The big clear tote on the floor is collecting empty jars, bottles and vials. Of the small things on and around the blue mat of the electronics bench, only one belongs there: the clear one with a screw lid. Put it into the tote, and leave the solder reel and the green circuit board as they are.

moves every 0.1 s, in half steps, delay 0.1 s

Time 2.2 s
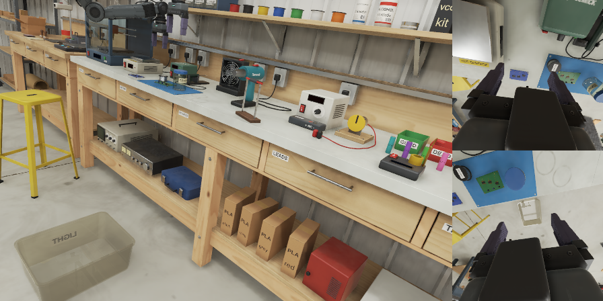C521 R439511635500600500574500432094e426392579 L400537732500600500574500432094e316500704

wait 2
R506500496501502498500
R514498490501504498500
R520496486503508497500
R526496480504512495500
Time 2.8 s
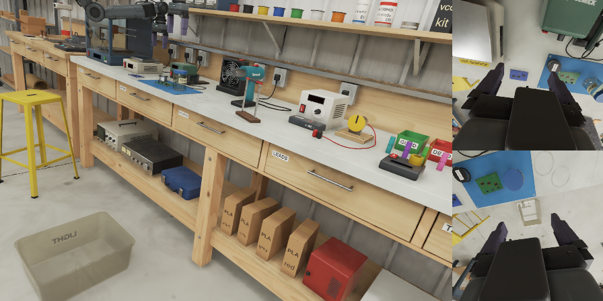C521 R440511633501600500573500431094e426393578 L399537732500600500574500432094e316500704

R533498473504514495500
R537498469504514495500e492518457
R537500462504516495500e490524450
R536506458504520495500e490530445
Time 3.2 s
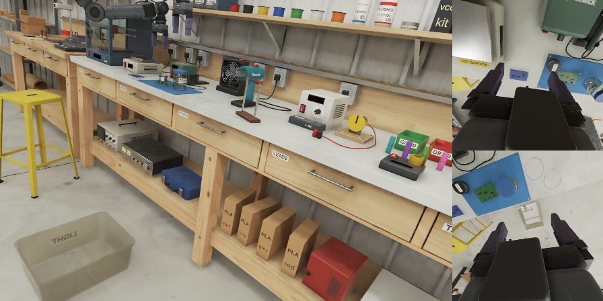C521 R447510628505600503565500424094e425396569 L400537732500600500574500432094e316500704

R534512457505520498500e490538445
R530518458505520498500e490546445
R523526459504520499500e492554450
R517534466506518502500e493558455
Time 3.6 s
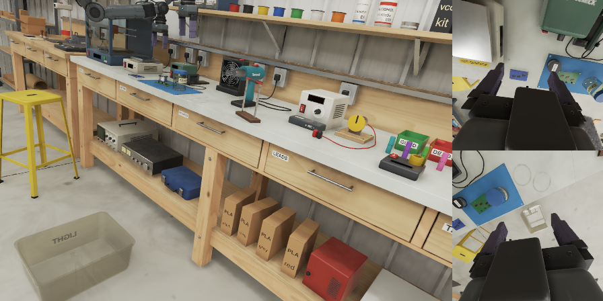C521 R455513619508600506553501415094e422404557 L400537732500600500574500432094e316500704

R510542472505516504500e495568460
R502548482505512504500e497572467
R495554496506510506500e500576477
R488558509504506508500e506582489
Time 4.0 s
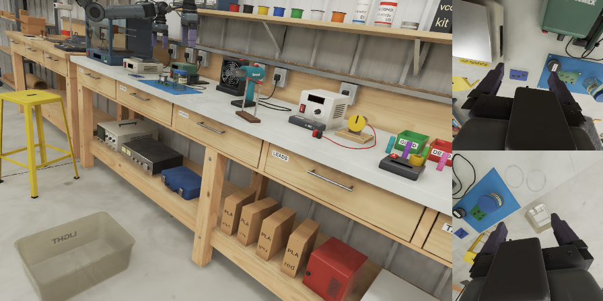C521 R457522612506599510542507410094e421419548 L400537732500600500574500432094e316500704

R484560520504502508500e510580501
R480558533504498508500
R476554543501494509500
R476550551499490508500e521570535
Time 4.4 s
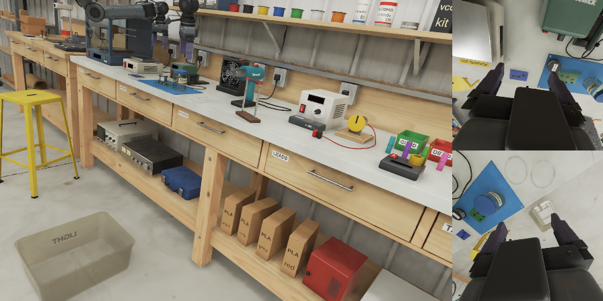C521 R454535617500599513540512409094e423436548 L399537732500600500574500432094e316501705

R477544558499486504500e524554545
R478538567497482503500e527552554
R479532565497482503500e526546558
R483522560496482499500e522536557
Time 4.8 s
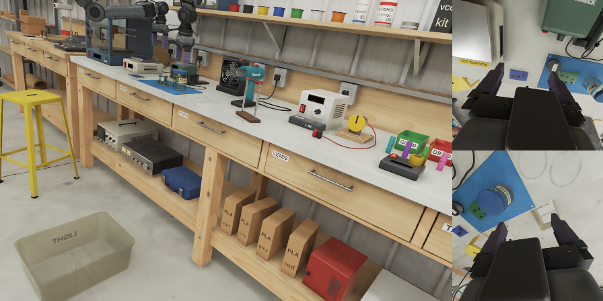C521 R449545629494599511549513414094e428450558 L400537732500600500574500432094e316500704

R486514557494480498500e522528559
R491510554495480496500e522516559
R497506550494482494500e520508556
R498500542494484494500e517504553
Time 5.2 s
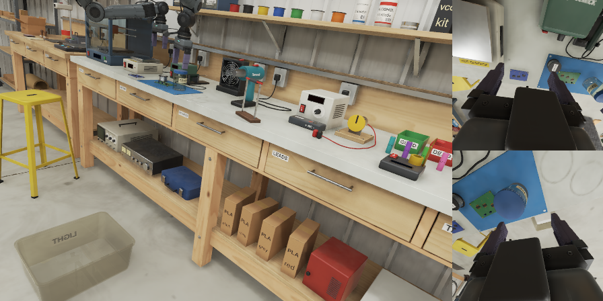C521 R446549642494600507561510421094e433456570 L399537732500600500574500432094e316500704

R500498536496484494500e514502545
R502496530496486494500e511500540
R502496524495490496500e510498538
R503496520495492496500e507496528
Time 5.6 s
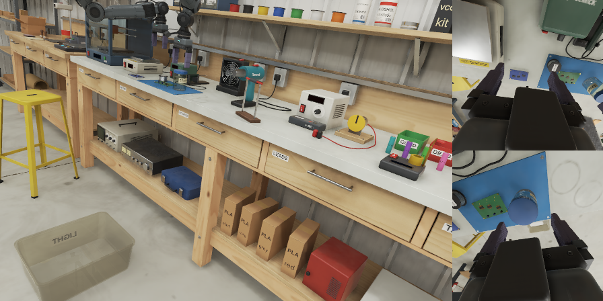C521 R445548650498600502570503429094e436456581 L400537732500600500574500432094e316500705

R503496514497494497500e505496517
hold
hold
hold
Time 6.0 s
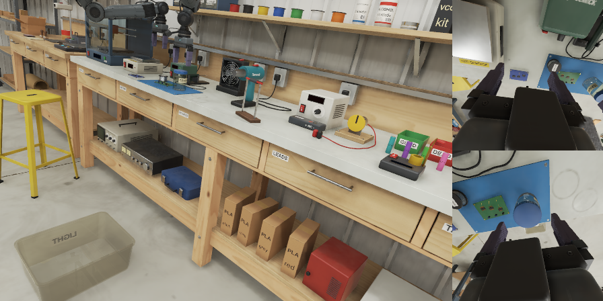C521 R446548653500600500573500432094e437456585 L399537732500600500574500432094e316500704

hold
R499520502
R501542503
R499566502501500498500
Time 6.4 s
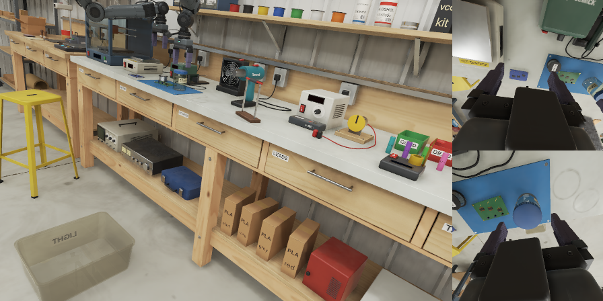C521 R446551653499600500573500432094e437457586 L400537732500600500574500432094e316500704

R500578500
R500574500
R500562500
R500542500
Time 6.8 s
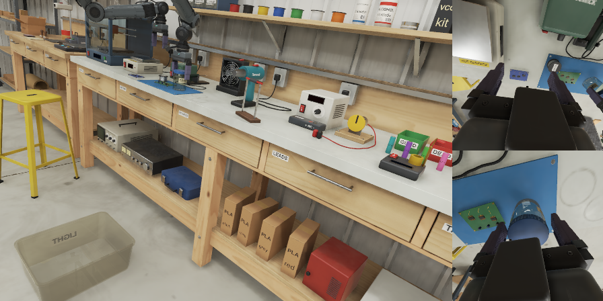C521 R446567654500600500574500432094e436463589 L399537732500600500574500432094e316500705

R500524500
R502510501
R502504501
hold
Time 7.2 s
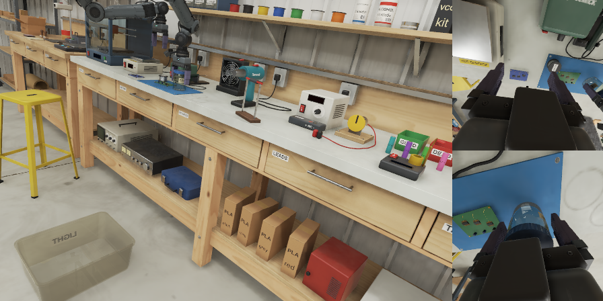C521 R446572654500600500573500432094e435466590 L399537732500600500574500432094e316500705

R500500500500500500460
R500498500500500500460
R500498500500500500460
hold
hold
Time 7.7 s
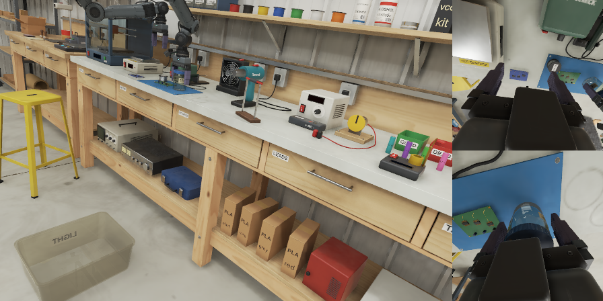C521 R446571654500600500573500432094e435466590 L400537732500600500574500432094e316500704

R500500500500500500460
R500500500500500500460
R500500500500500500490
R500500500500500500490
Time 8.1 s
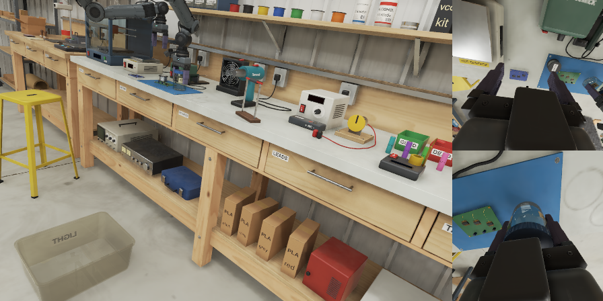C521 R446571654500600500574500432071e435466590 L400537732500600500574500432094e316500704

R500500500500500500490
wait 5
R500482500
R500458500
R502436501e509468486
R501428498e509466486
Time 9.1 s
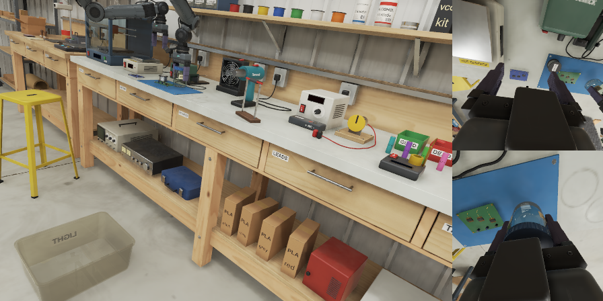C521 R446565654501600500573500432071e435464589 L399537732500600500574500432094e316500704

R501442498499500502500e506474489
R500464500e504484495
R497484501
hold
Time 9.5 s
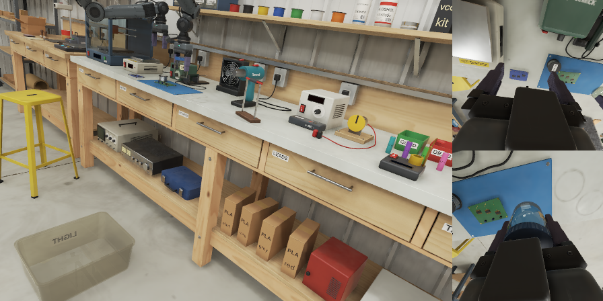C521 R446554653500600500573500432071e437459586 L400537732500600500574500432094e316500704

R500500500
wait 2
B495500500
B486499500
B475498500
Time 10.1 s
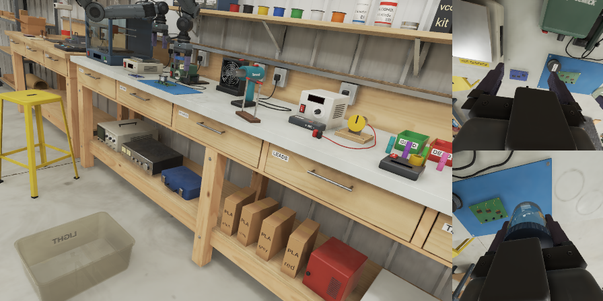C521 R446554653500600500573500432071e436458586 L399537732500600500574500432094e316500704

B465498500
B457497500
B450496500
B444496500
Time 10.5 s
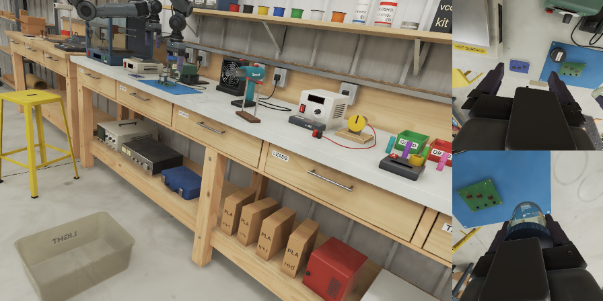C521 R437554642500600500573500432071e427458575 L390537721500600500574500432094e307500693

B439496500
B435496501
B434496501
B434496500
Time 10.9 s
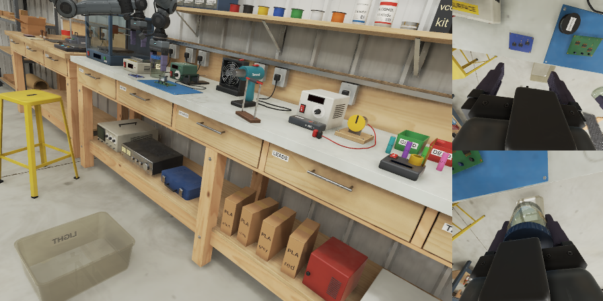C521 R420554621500600500574500432071e411458554 L373537700500600500574500432094e290500672

B436496500
B439496500
B443496500
B449496500
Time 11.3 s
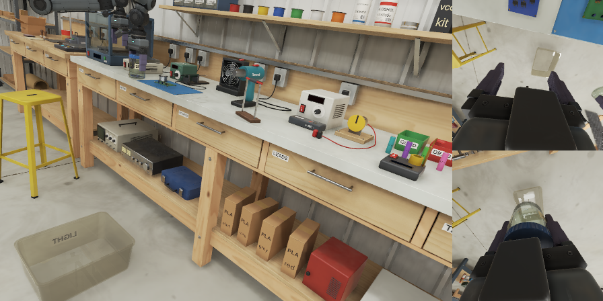C521 R402554598500600500574500432071e392458531 L355537677500600500574500432094e272500649

B457497500
B466498500
B475499500
B484499500
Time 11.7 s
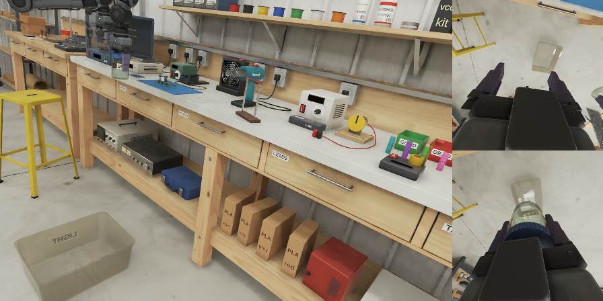C521 R389554583500600500574500432071e380458516 L342537661500600500574500432094e259500634

hold
hold
hold
hold
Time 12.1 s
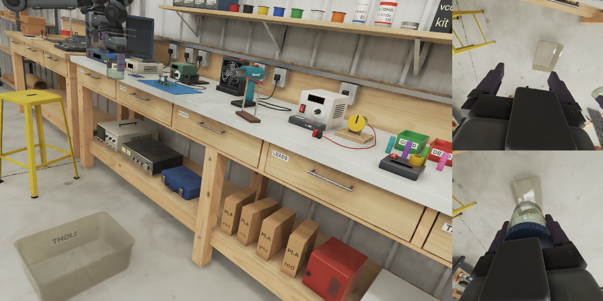C521 R387554580500600500574500432071e378458512 L340537659500600500574500432094e257500631

R499500497
hold
hold
hold
R500504500 L500504500
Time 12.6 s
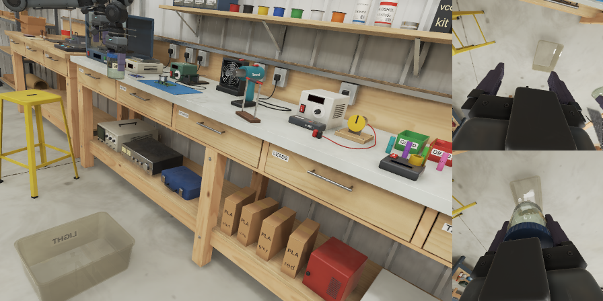C521 R387554580500600500574500432071e378458513 L340537659500600500574500432094e257500631

R500508500e500510500 L500510500e500510500
R500516500e500516500 L500516500e500518500
R500522500e500522500 L500522500e500524500
R500526500e500528500 L500526500e500528500
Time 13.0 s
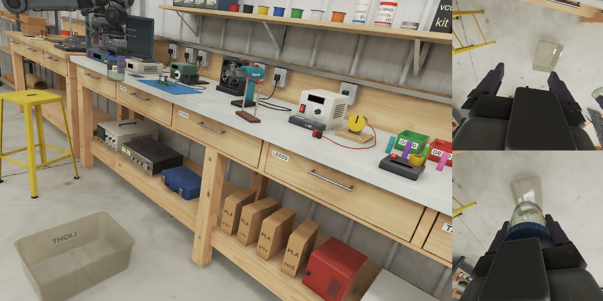C521 R387557580500600500574500432071e378460513 L340540659500600500574500432094e257502630

R500534500e500536500 L500534500e499534502
R500540500e500540500 L500540500e500538500
R500544500e500540500 L500544500e498540499
R500548500e499542502 L500550500e499542497
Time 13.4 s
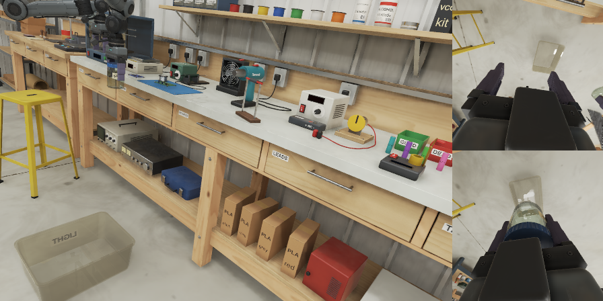C521 R387565580500600500574500432071e377468513 L340548659500600500574500433094e257510630

R500546500e499544502 L500548500e498542499
R500542500e500542500 L500542500e500542500
R500538500e500540500 L500538500e500540500
R500538500e500538500 L500538500e500538500
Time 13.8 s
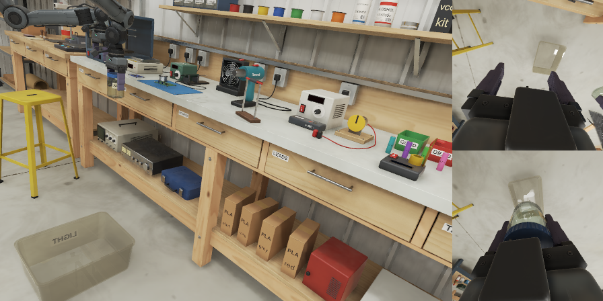C521 R387575580500600500574500432071e377477513 L340558659500600500574500432094e257519630

R500540500e500538500 L500538500e500538500
R500536500e500538500 L500538500e500540500
R500538500e500540500 L500538500e500540500
R500538500e500540500 L500538500e500540500
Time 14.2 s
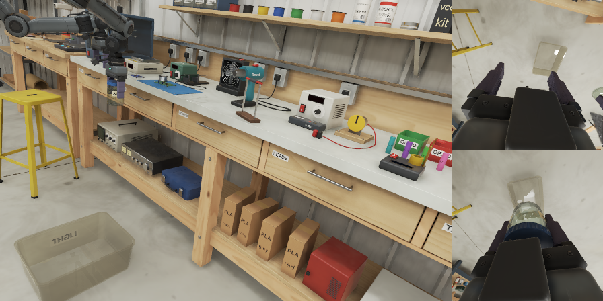C521 R387584580500600500574500432071e377486513 L340567659500600500574500433094e257528630

R500540500e500540500 L500540500e500540500
R500538500e500540500 L500540500e500540500
R500536500e500538500 L500538500e502538501
R500536500e500538500 L502536501e502538501
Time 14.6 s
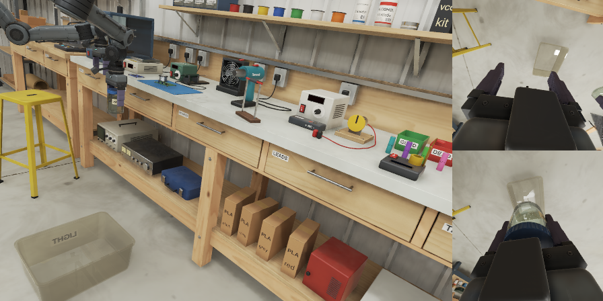C521 R387593580500600500574500432071e377495513 L340576658500600500574500432094e257537630

R500542500e500540500 L501540503e500540500
R500542500e500540500 L500542500e500542500
R500542500e500542500 L498544499e498542499
R500540500e500540500 L500542500e500540500
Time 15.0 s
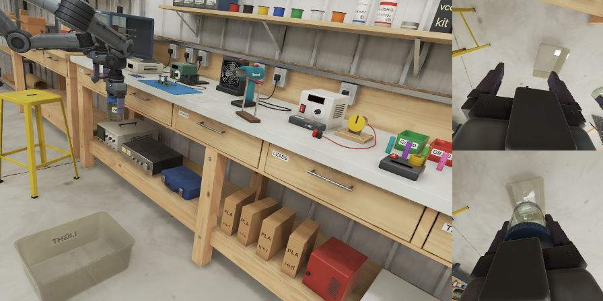C521 R387602580500600500574500432071e377504513 L340585659500600500574500432094e257546630

R500540500e500540500 L500540500e500540500
R502538501e500540500 L500538500e500540500
R500538500e500540500 L500538500e500540500
R499538502e500538500 L500538500e500540500
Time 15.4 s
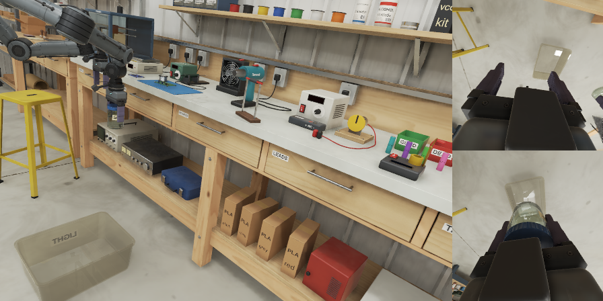C521 R387611580500600500574500432071e377513513 L340594659500600500574500432094e257555630

R500540500e500540500 L500540500e500540500
R500538500e500540500 L500540500e500540500
R500540500e500540500 L500540500e500540500
R500538500e500540500 L500538500e500540500
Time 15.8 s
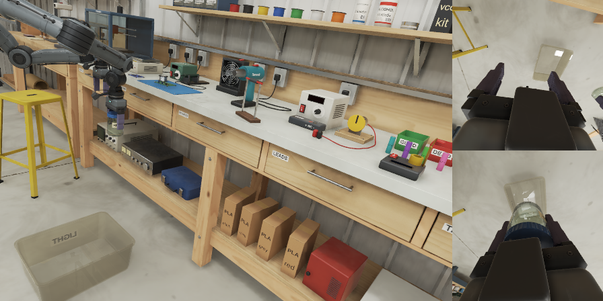C521 R387620580500600500574500432071e377522513 L340603659500600500574500432094e257564630

R500540500e500540500 L500540500e500540500
R500540500e500540500 L500542500e500540500
R500540500e500540500 L500540500e500540500
R500540500e500540500 L500538500e500540500
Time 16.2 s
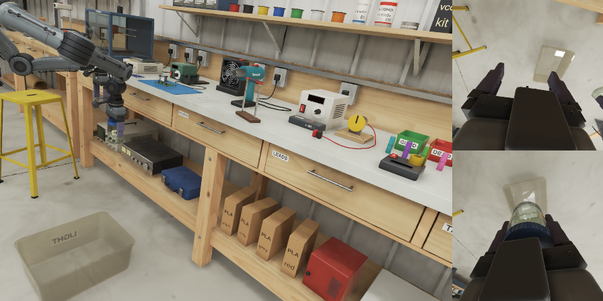C521 R387629580500600500574500432071e377531513 L340612659500600500574500432094e257572630

R500538500e500538500 L500538500e500538500
R500536500e500536500 L500538500e500538500
R500536500e500538500 L502538501e502538501
R500540500e500540500 L500540500e500540500
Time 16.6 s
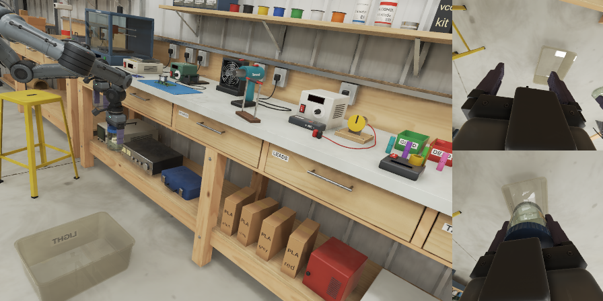C521 R387637580500600500574500432071e377540513 L340620659500600500574500432094e257581630

R500542500e500540500 L500540500e500540500
R500538500e500538500 L500538500e500540500
R500536500e500540500 L500538500e500540500
R502536501e501538498 L500536500e500540500
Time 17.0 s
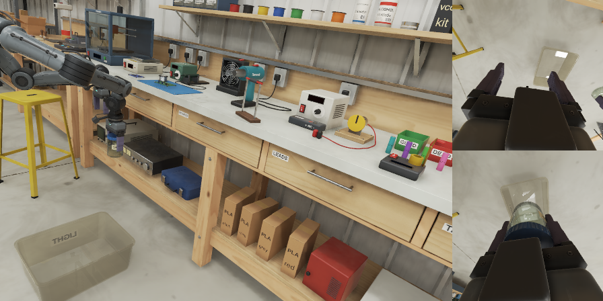C521 R387646580500600500574500432071e377548513 L340629659500600500574500432094e257590630

R500532500e501536498 L500532500e501538503
R500524500e501532498 L500526500e501534503
R500518500e501522498 L500518500e502524501
R502512501e500512500 L500512500e500514500
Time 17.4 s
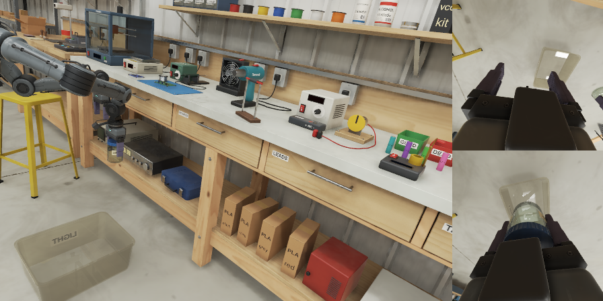C521 R387653580500600500574500432071e378557512 L340636659500600500574500432094e257598631

R502508501
L500504500
hold
L500502500
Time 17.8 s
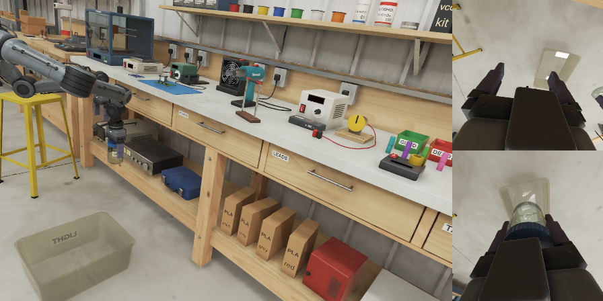C521 R387654580500600500574500432071e378558513 L340637659500600500574500432094e257600631

hold
hold
R500504500 L500504500
R500512500e500514500 L500514500e500514500
R500524500e501526498 L500526500e500528500
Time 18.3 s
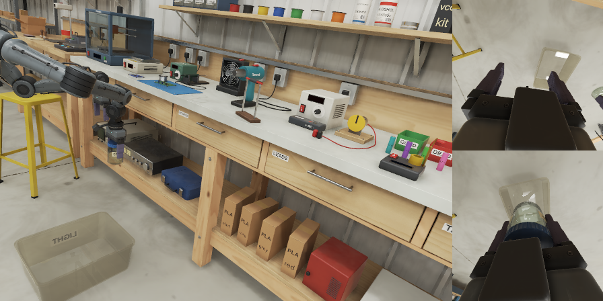C521 R387655580500600500574500432071e378558513 L340637659500600500574500432094e257600630

R499536497e501536498 L500536500e502538501
R500544500e500542500 L500544500e500542500
R500552500e499548502 L500552500e499544497
R500550500e499546502 L500550500e499542497
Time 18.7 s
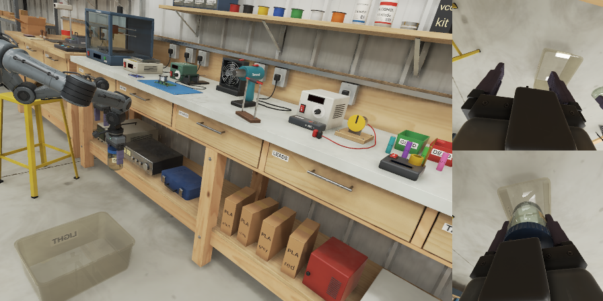C521 R387664580500600500574500432071e378566513 L340646659500600500574500432094e257608630

R500542500e500542500 L500544500e500540500
R500540500e500540500 L500540500e500540500
R500540500e500540500 L500540500e500540500
R500540500e500540500 L500542500e500540500
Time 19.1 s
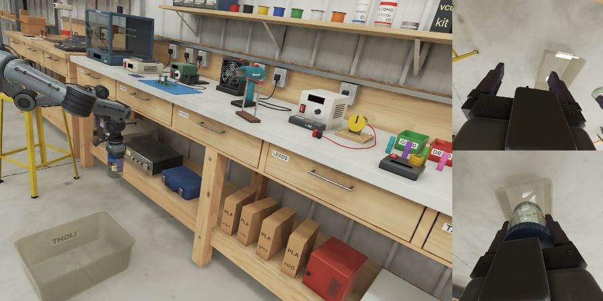C521 R387674580500600500574500432071e377576513 L340656659500600500574500433094e257617630

R500538500e500540500 L500538500e500540500
R500538500e500538500 L500538500e500540500
R500538500e500538500 L500540500e500540500
R500540500e500540500 L500540500e500540500
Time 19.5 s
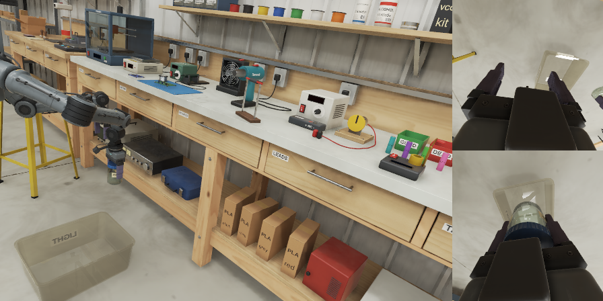C521 R387683580500600500574500432071e377585513 L340665659500600500574500433094e257626630

R500538500e500540500 L500538500e500540500
R500538500e500540500 L500538500e500540500
R502540501e500540500 L500540500e500540500
R502540501e500540500 L500540500e500540500
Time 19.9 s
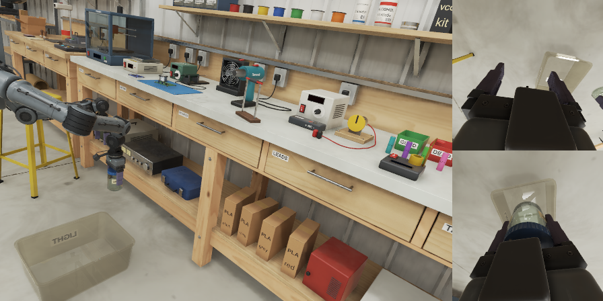C521 R387691580500600500574500432071e377594513 L340674659500600500574500432094e257635630

R500538500e500540500 L500540500e500540500
R500530500e501536498 L500532500e501538503
R500520500e501528498 L500520500e503530503
R500508500 L502508501e501514503
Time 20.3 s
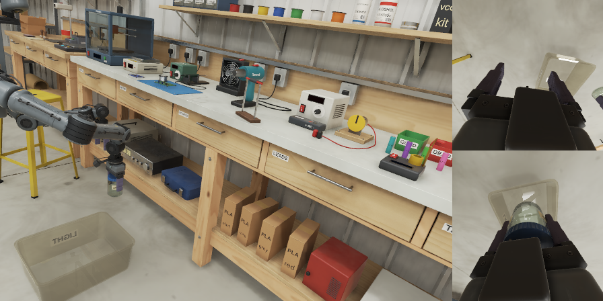C521 R387699580500600500574500432071e377602513 L340682659500600500574500432094e257644630

hold
hold
hold
hold
R486518491
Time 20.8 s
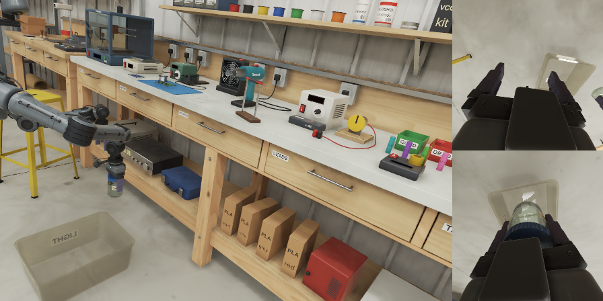C521 R387699580500600500574500432071e378604512 L340682659500600500574500432094e257646631

R471538481
R454558469
R440570460
R435576456
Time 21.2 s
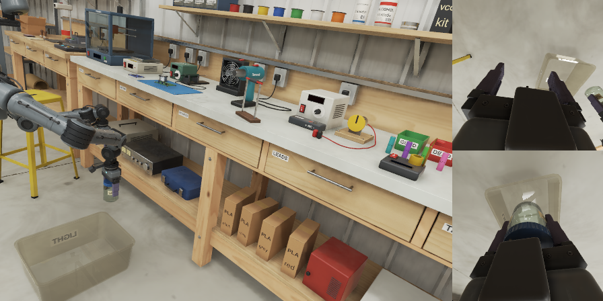C521 R381707576500600500574500432071e376607510 L340682659500600500574500432094e257646631

R436578458
R438578459
R438576459e485526488
R438578459
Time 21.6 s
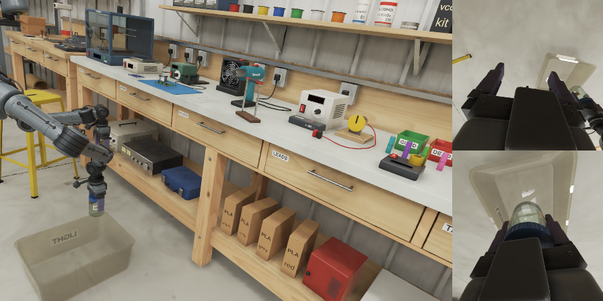C521 R367724566500600500574500432071e372613505 L340682659500600500574500432094e257646631

R440580460
R444582461
R448586467
R455592471
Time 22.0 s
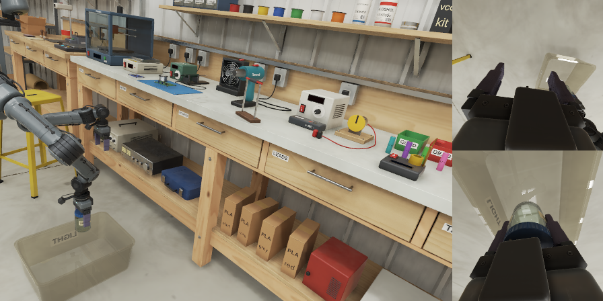C521 R354742557500600500574500432071e368621504 L340682659500600500574500432094e257646631

R462596476e473552522
R469598478e468554531
R474600482e460560535
R478602486e452564538
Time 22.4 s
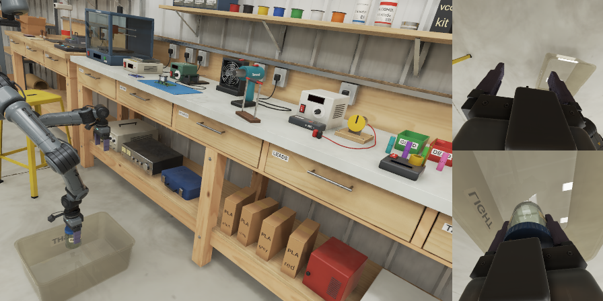C521 R345764551500600500574500432071e361633508 L340682659500600500574500433094e257646631

R483600490e444566544
R486588491e441558545
R490574492e442550543
R493554495e454538533
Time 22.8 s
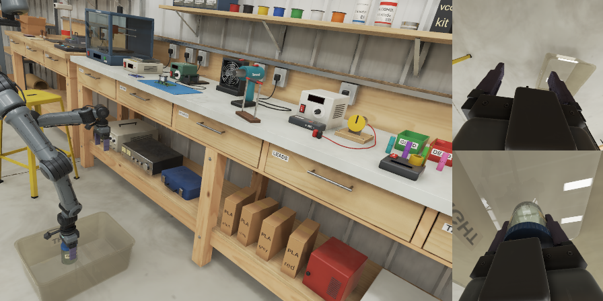C521 R341786548499600500574500432071e349647518 L340682659500600500574500432094e257646631

R497532497
R501514496
hold
R503500499
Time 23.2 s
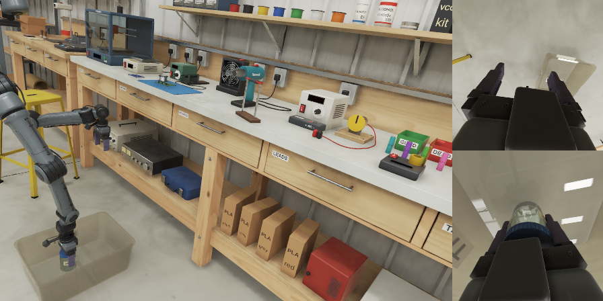C521 R340795548500600500574500432071e342653523 L340682659500600500574500432094e257646631

hold
hold
R500504500
R500508500
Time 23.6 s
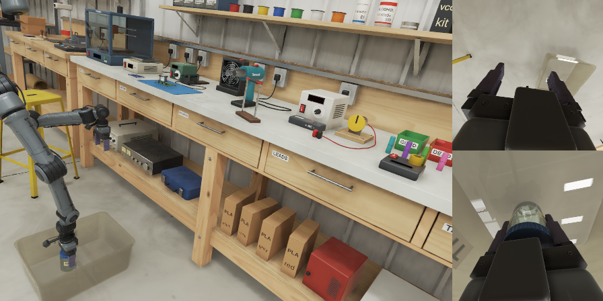C521 R340795548500600500574500432071e342653523 L340682659500600500574500432094e257646631

R500508500
R500508500
R500508500
R500500500
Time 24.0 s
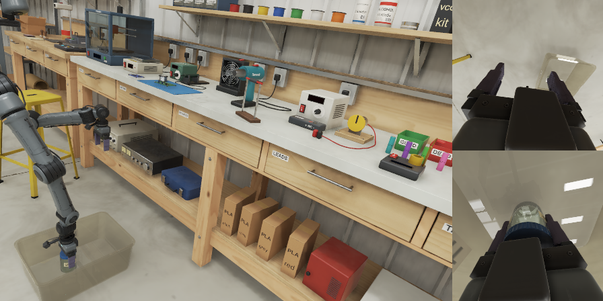C521 R340796548500600500574500432071e340654525 L340682659500600500574500432094e257646631

hold
hold
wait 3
R502500501500500500523
hold
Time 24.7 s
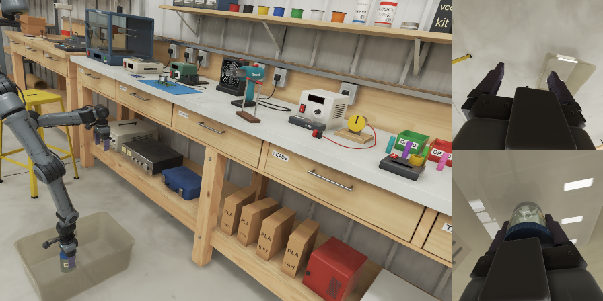C521 R340796548500600500574500432071e340654525 L340682659500600500574500432094e257646631

hold
hold
hold
R500488500
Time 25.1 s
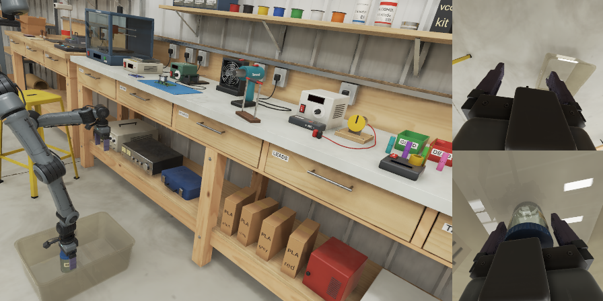C521 R340796548500600500574500432094e340654525 L340682659500600500574500432094e257646631

R500470500
R500446500
R501424498
R503412499e561442449
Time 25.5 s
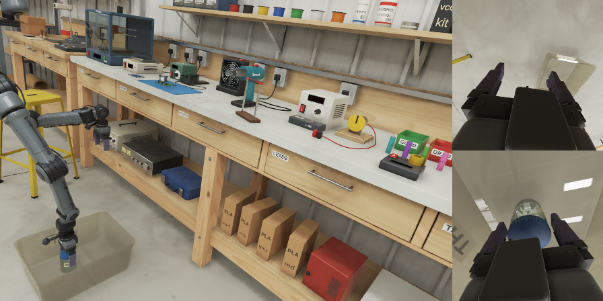C521 R339790548500600500574500432094e346650519 L340682659500600500574500432094e257646631

R501408498e555440454
R499408502e546442455
R497408501e539444457
R498414499e530448464
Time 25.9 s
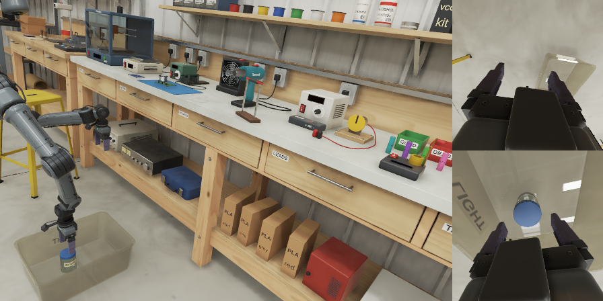C521 R340769548500600500574500432094e358637508 L340682659500600500574500432094e257646631

R500424500
R500444500
R500464500
R499482502
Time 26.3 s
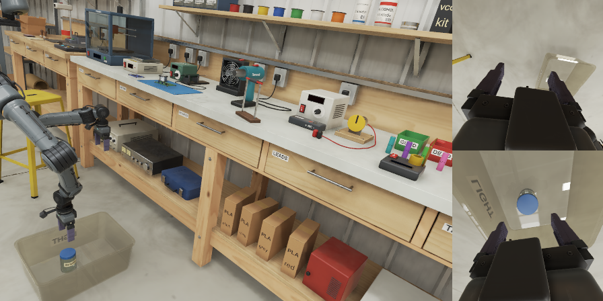C521 R340753548500600500574500432094e364626501 L340682658500600500574500432094e257646631

R499494502
hold
hold
hold
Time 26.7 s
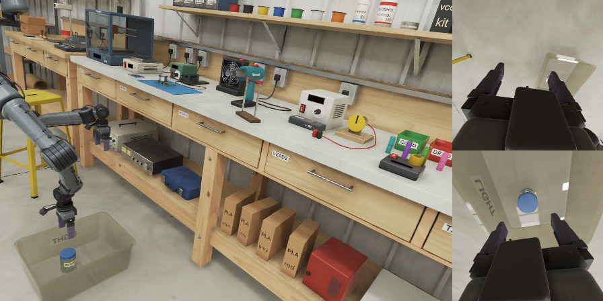C521 R340750548500600500574500432094e364625500 L340682659500600500574500432094e257646631

hold
hold
hold
hold
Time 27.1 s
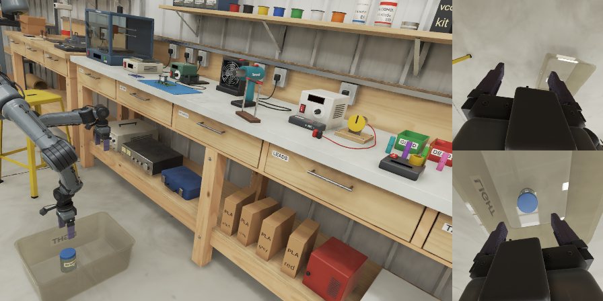C521 R340750548500600500574500432094e364625500 L340682659500600500574500432094e257646631

hold
hold
hold
hold
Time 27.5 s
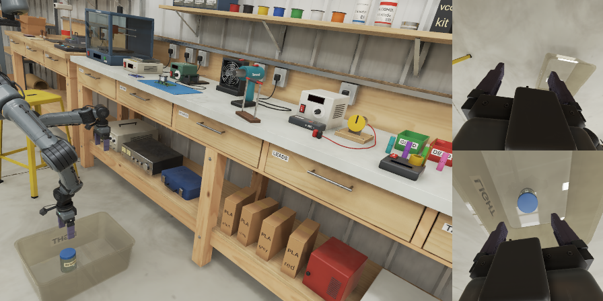C521 R340750548500600500574500432094e364625500 L340682659500600500574500432094e257646631

done
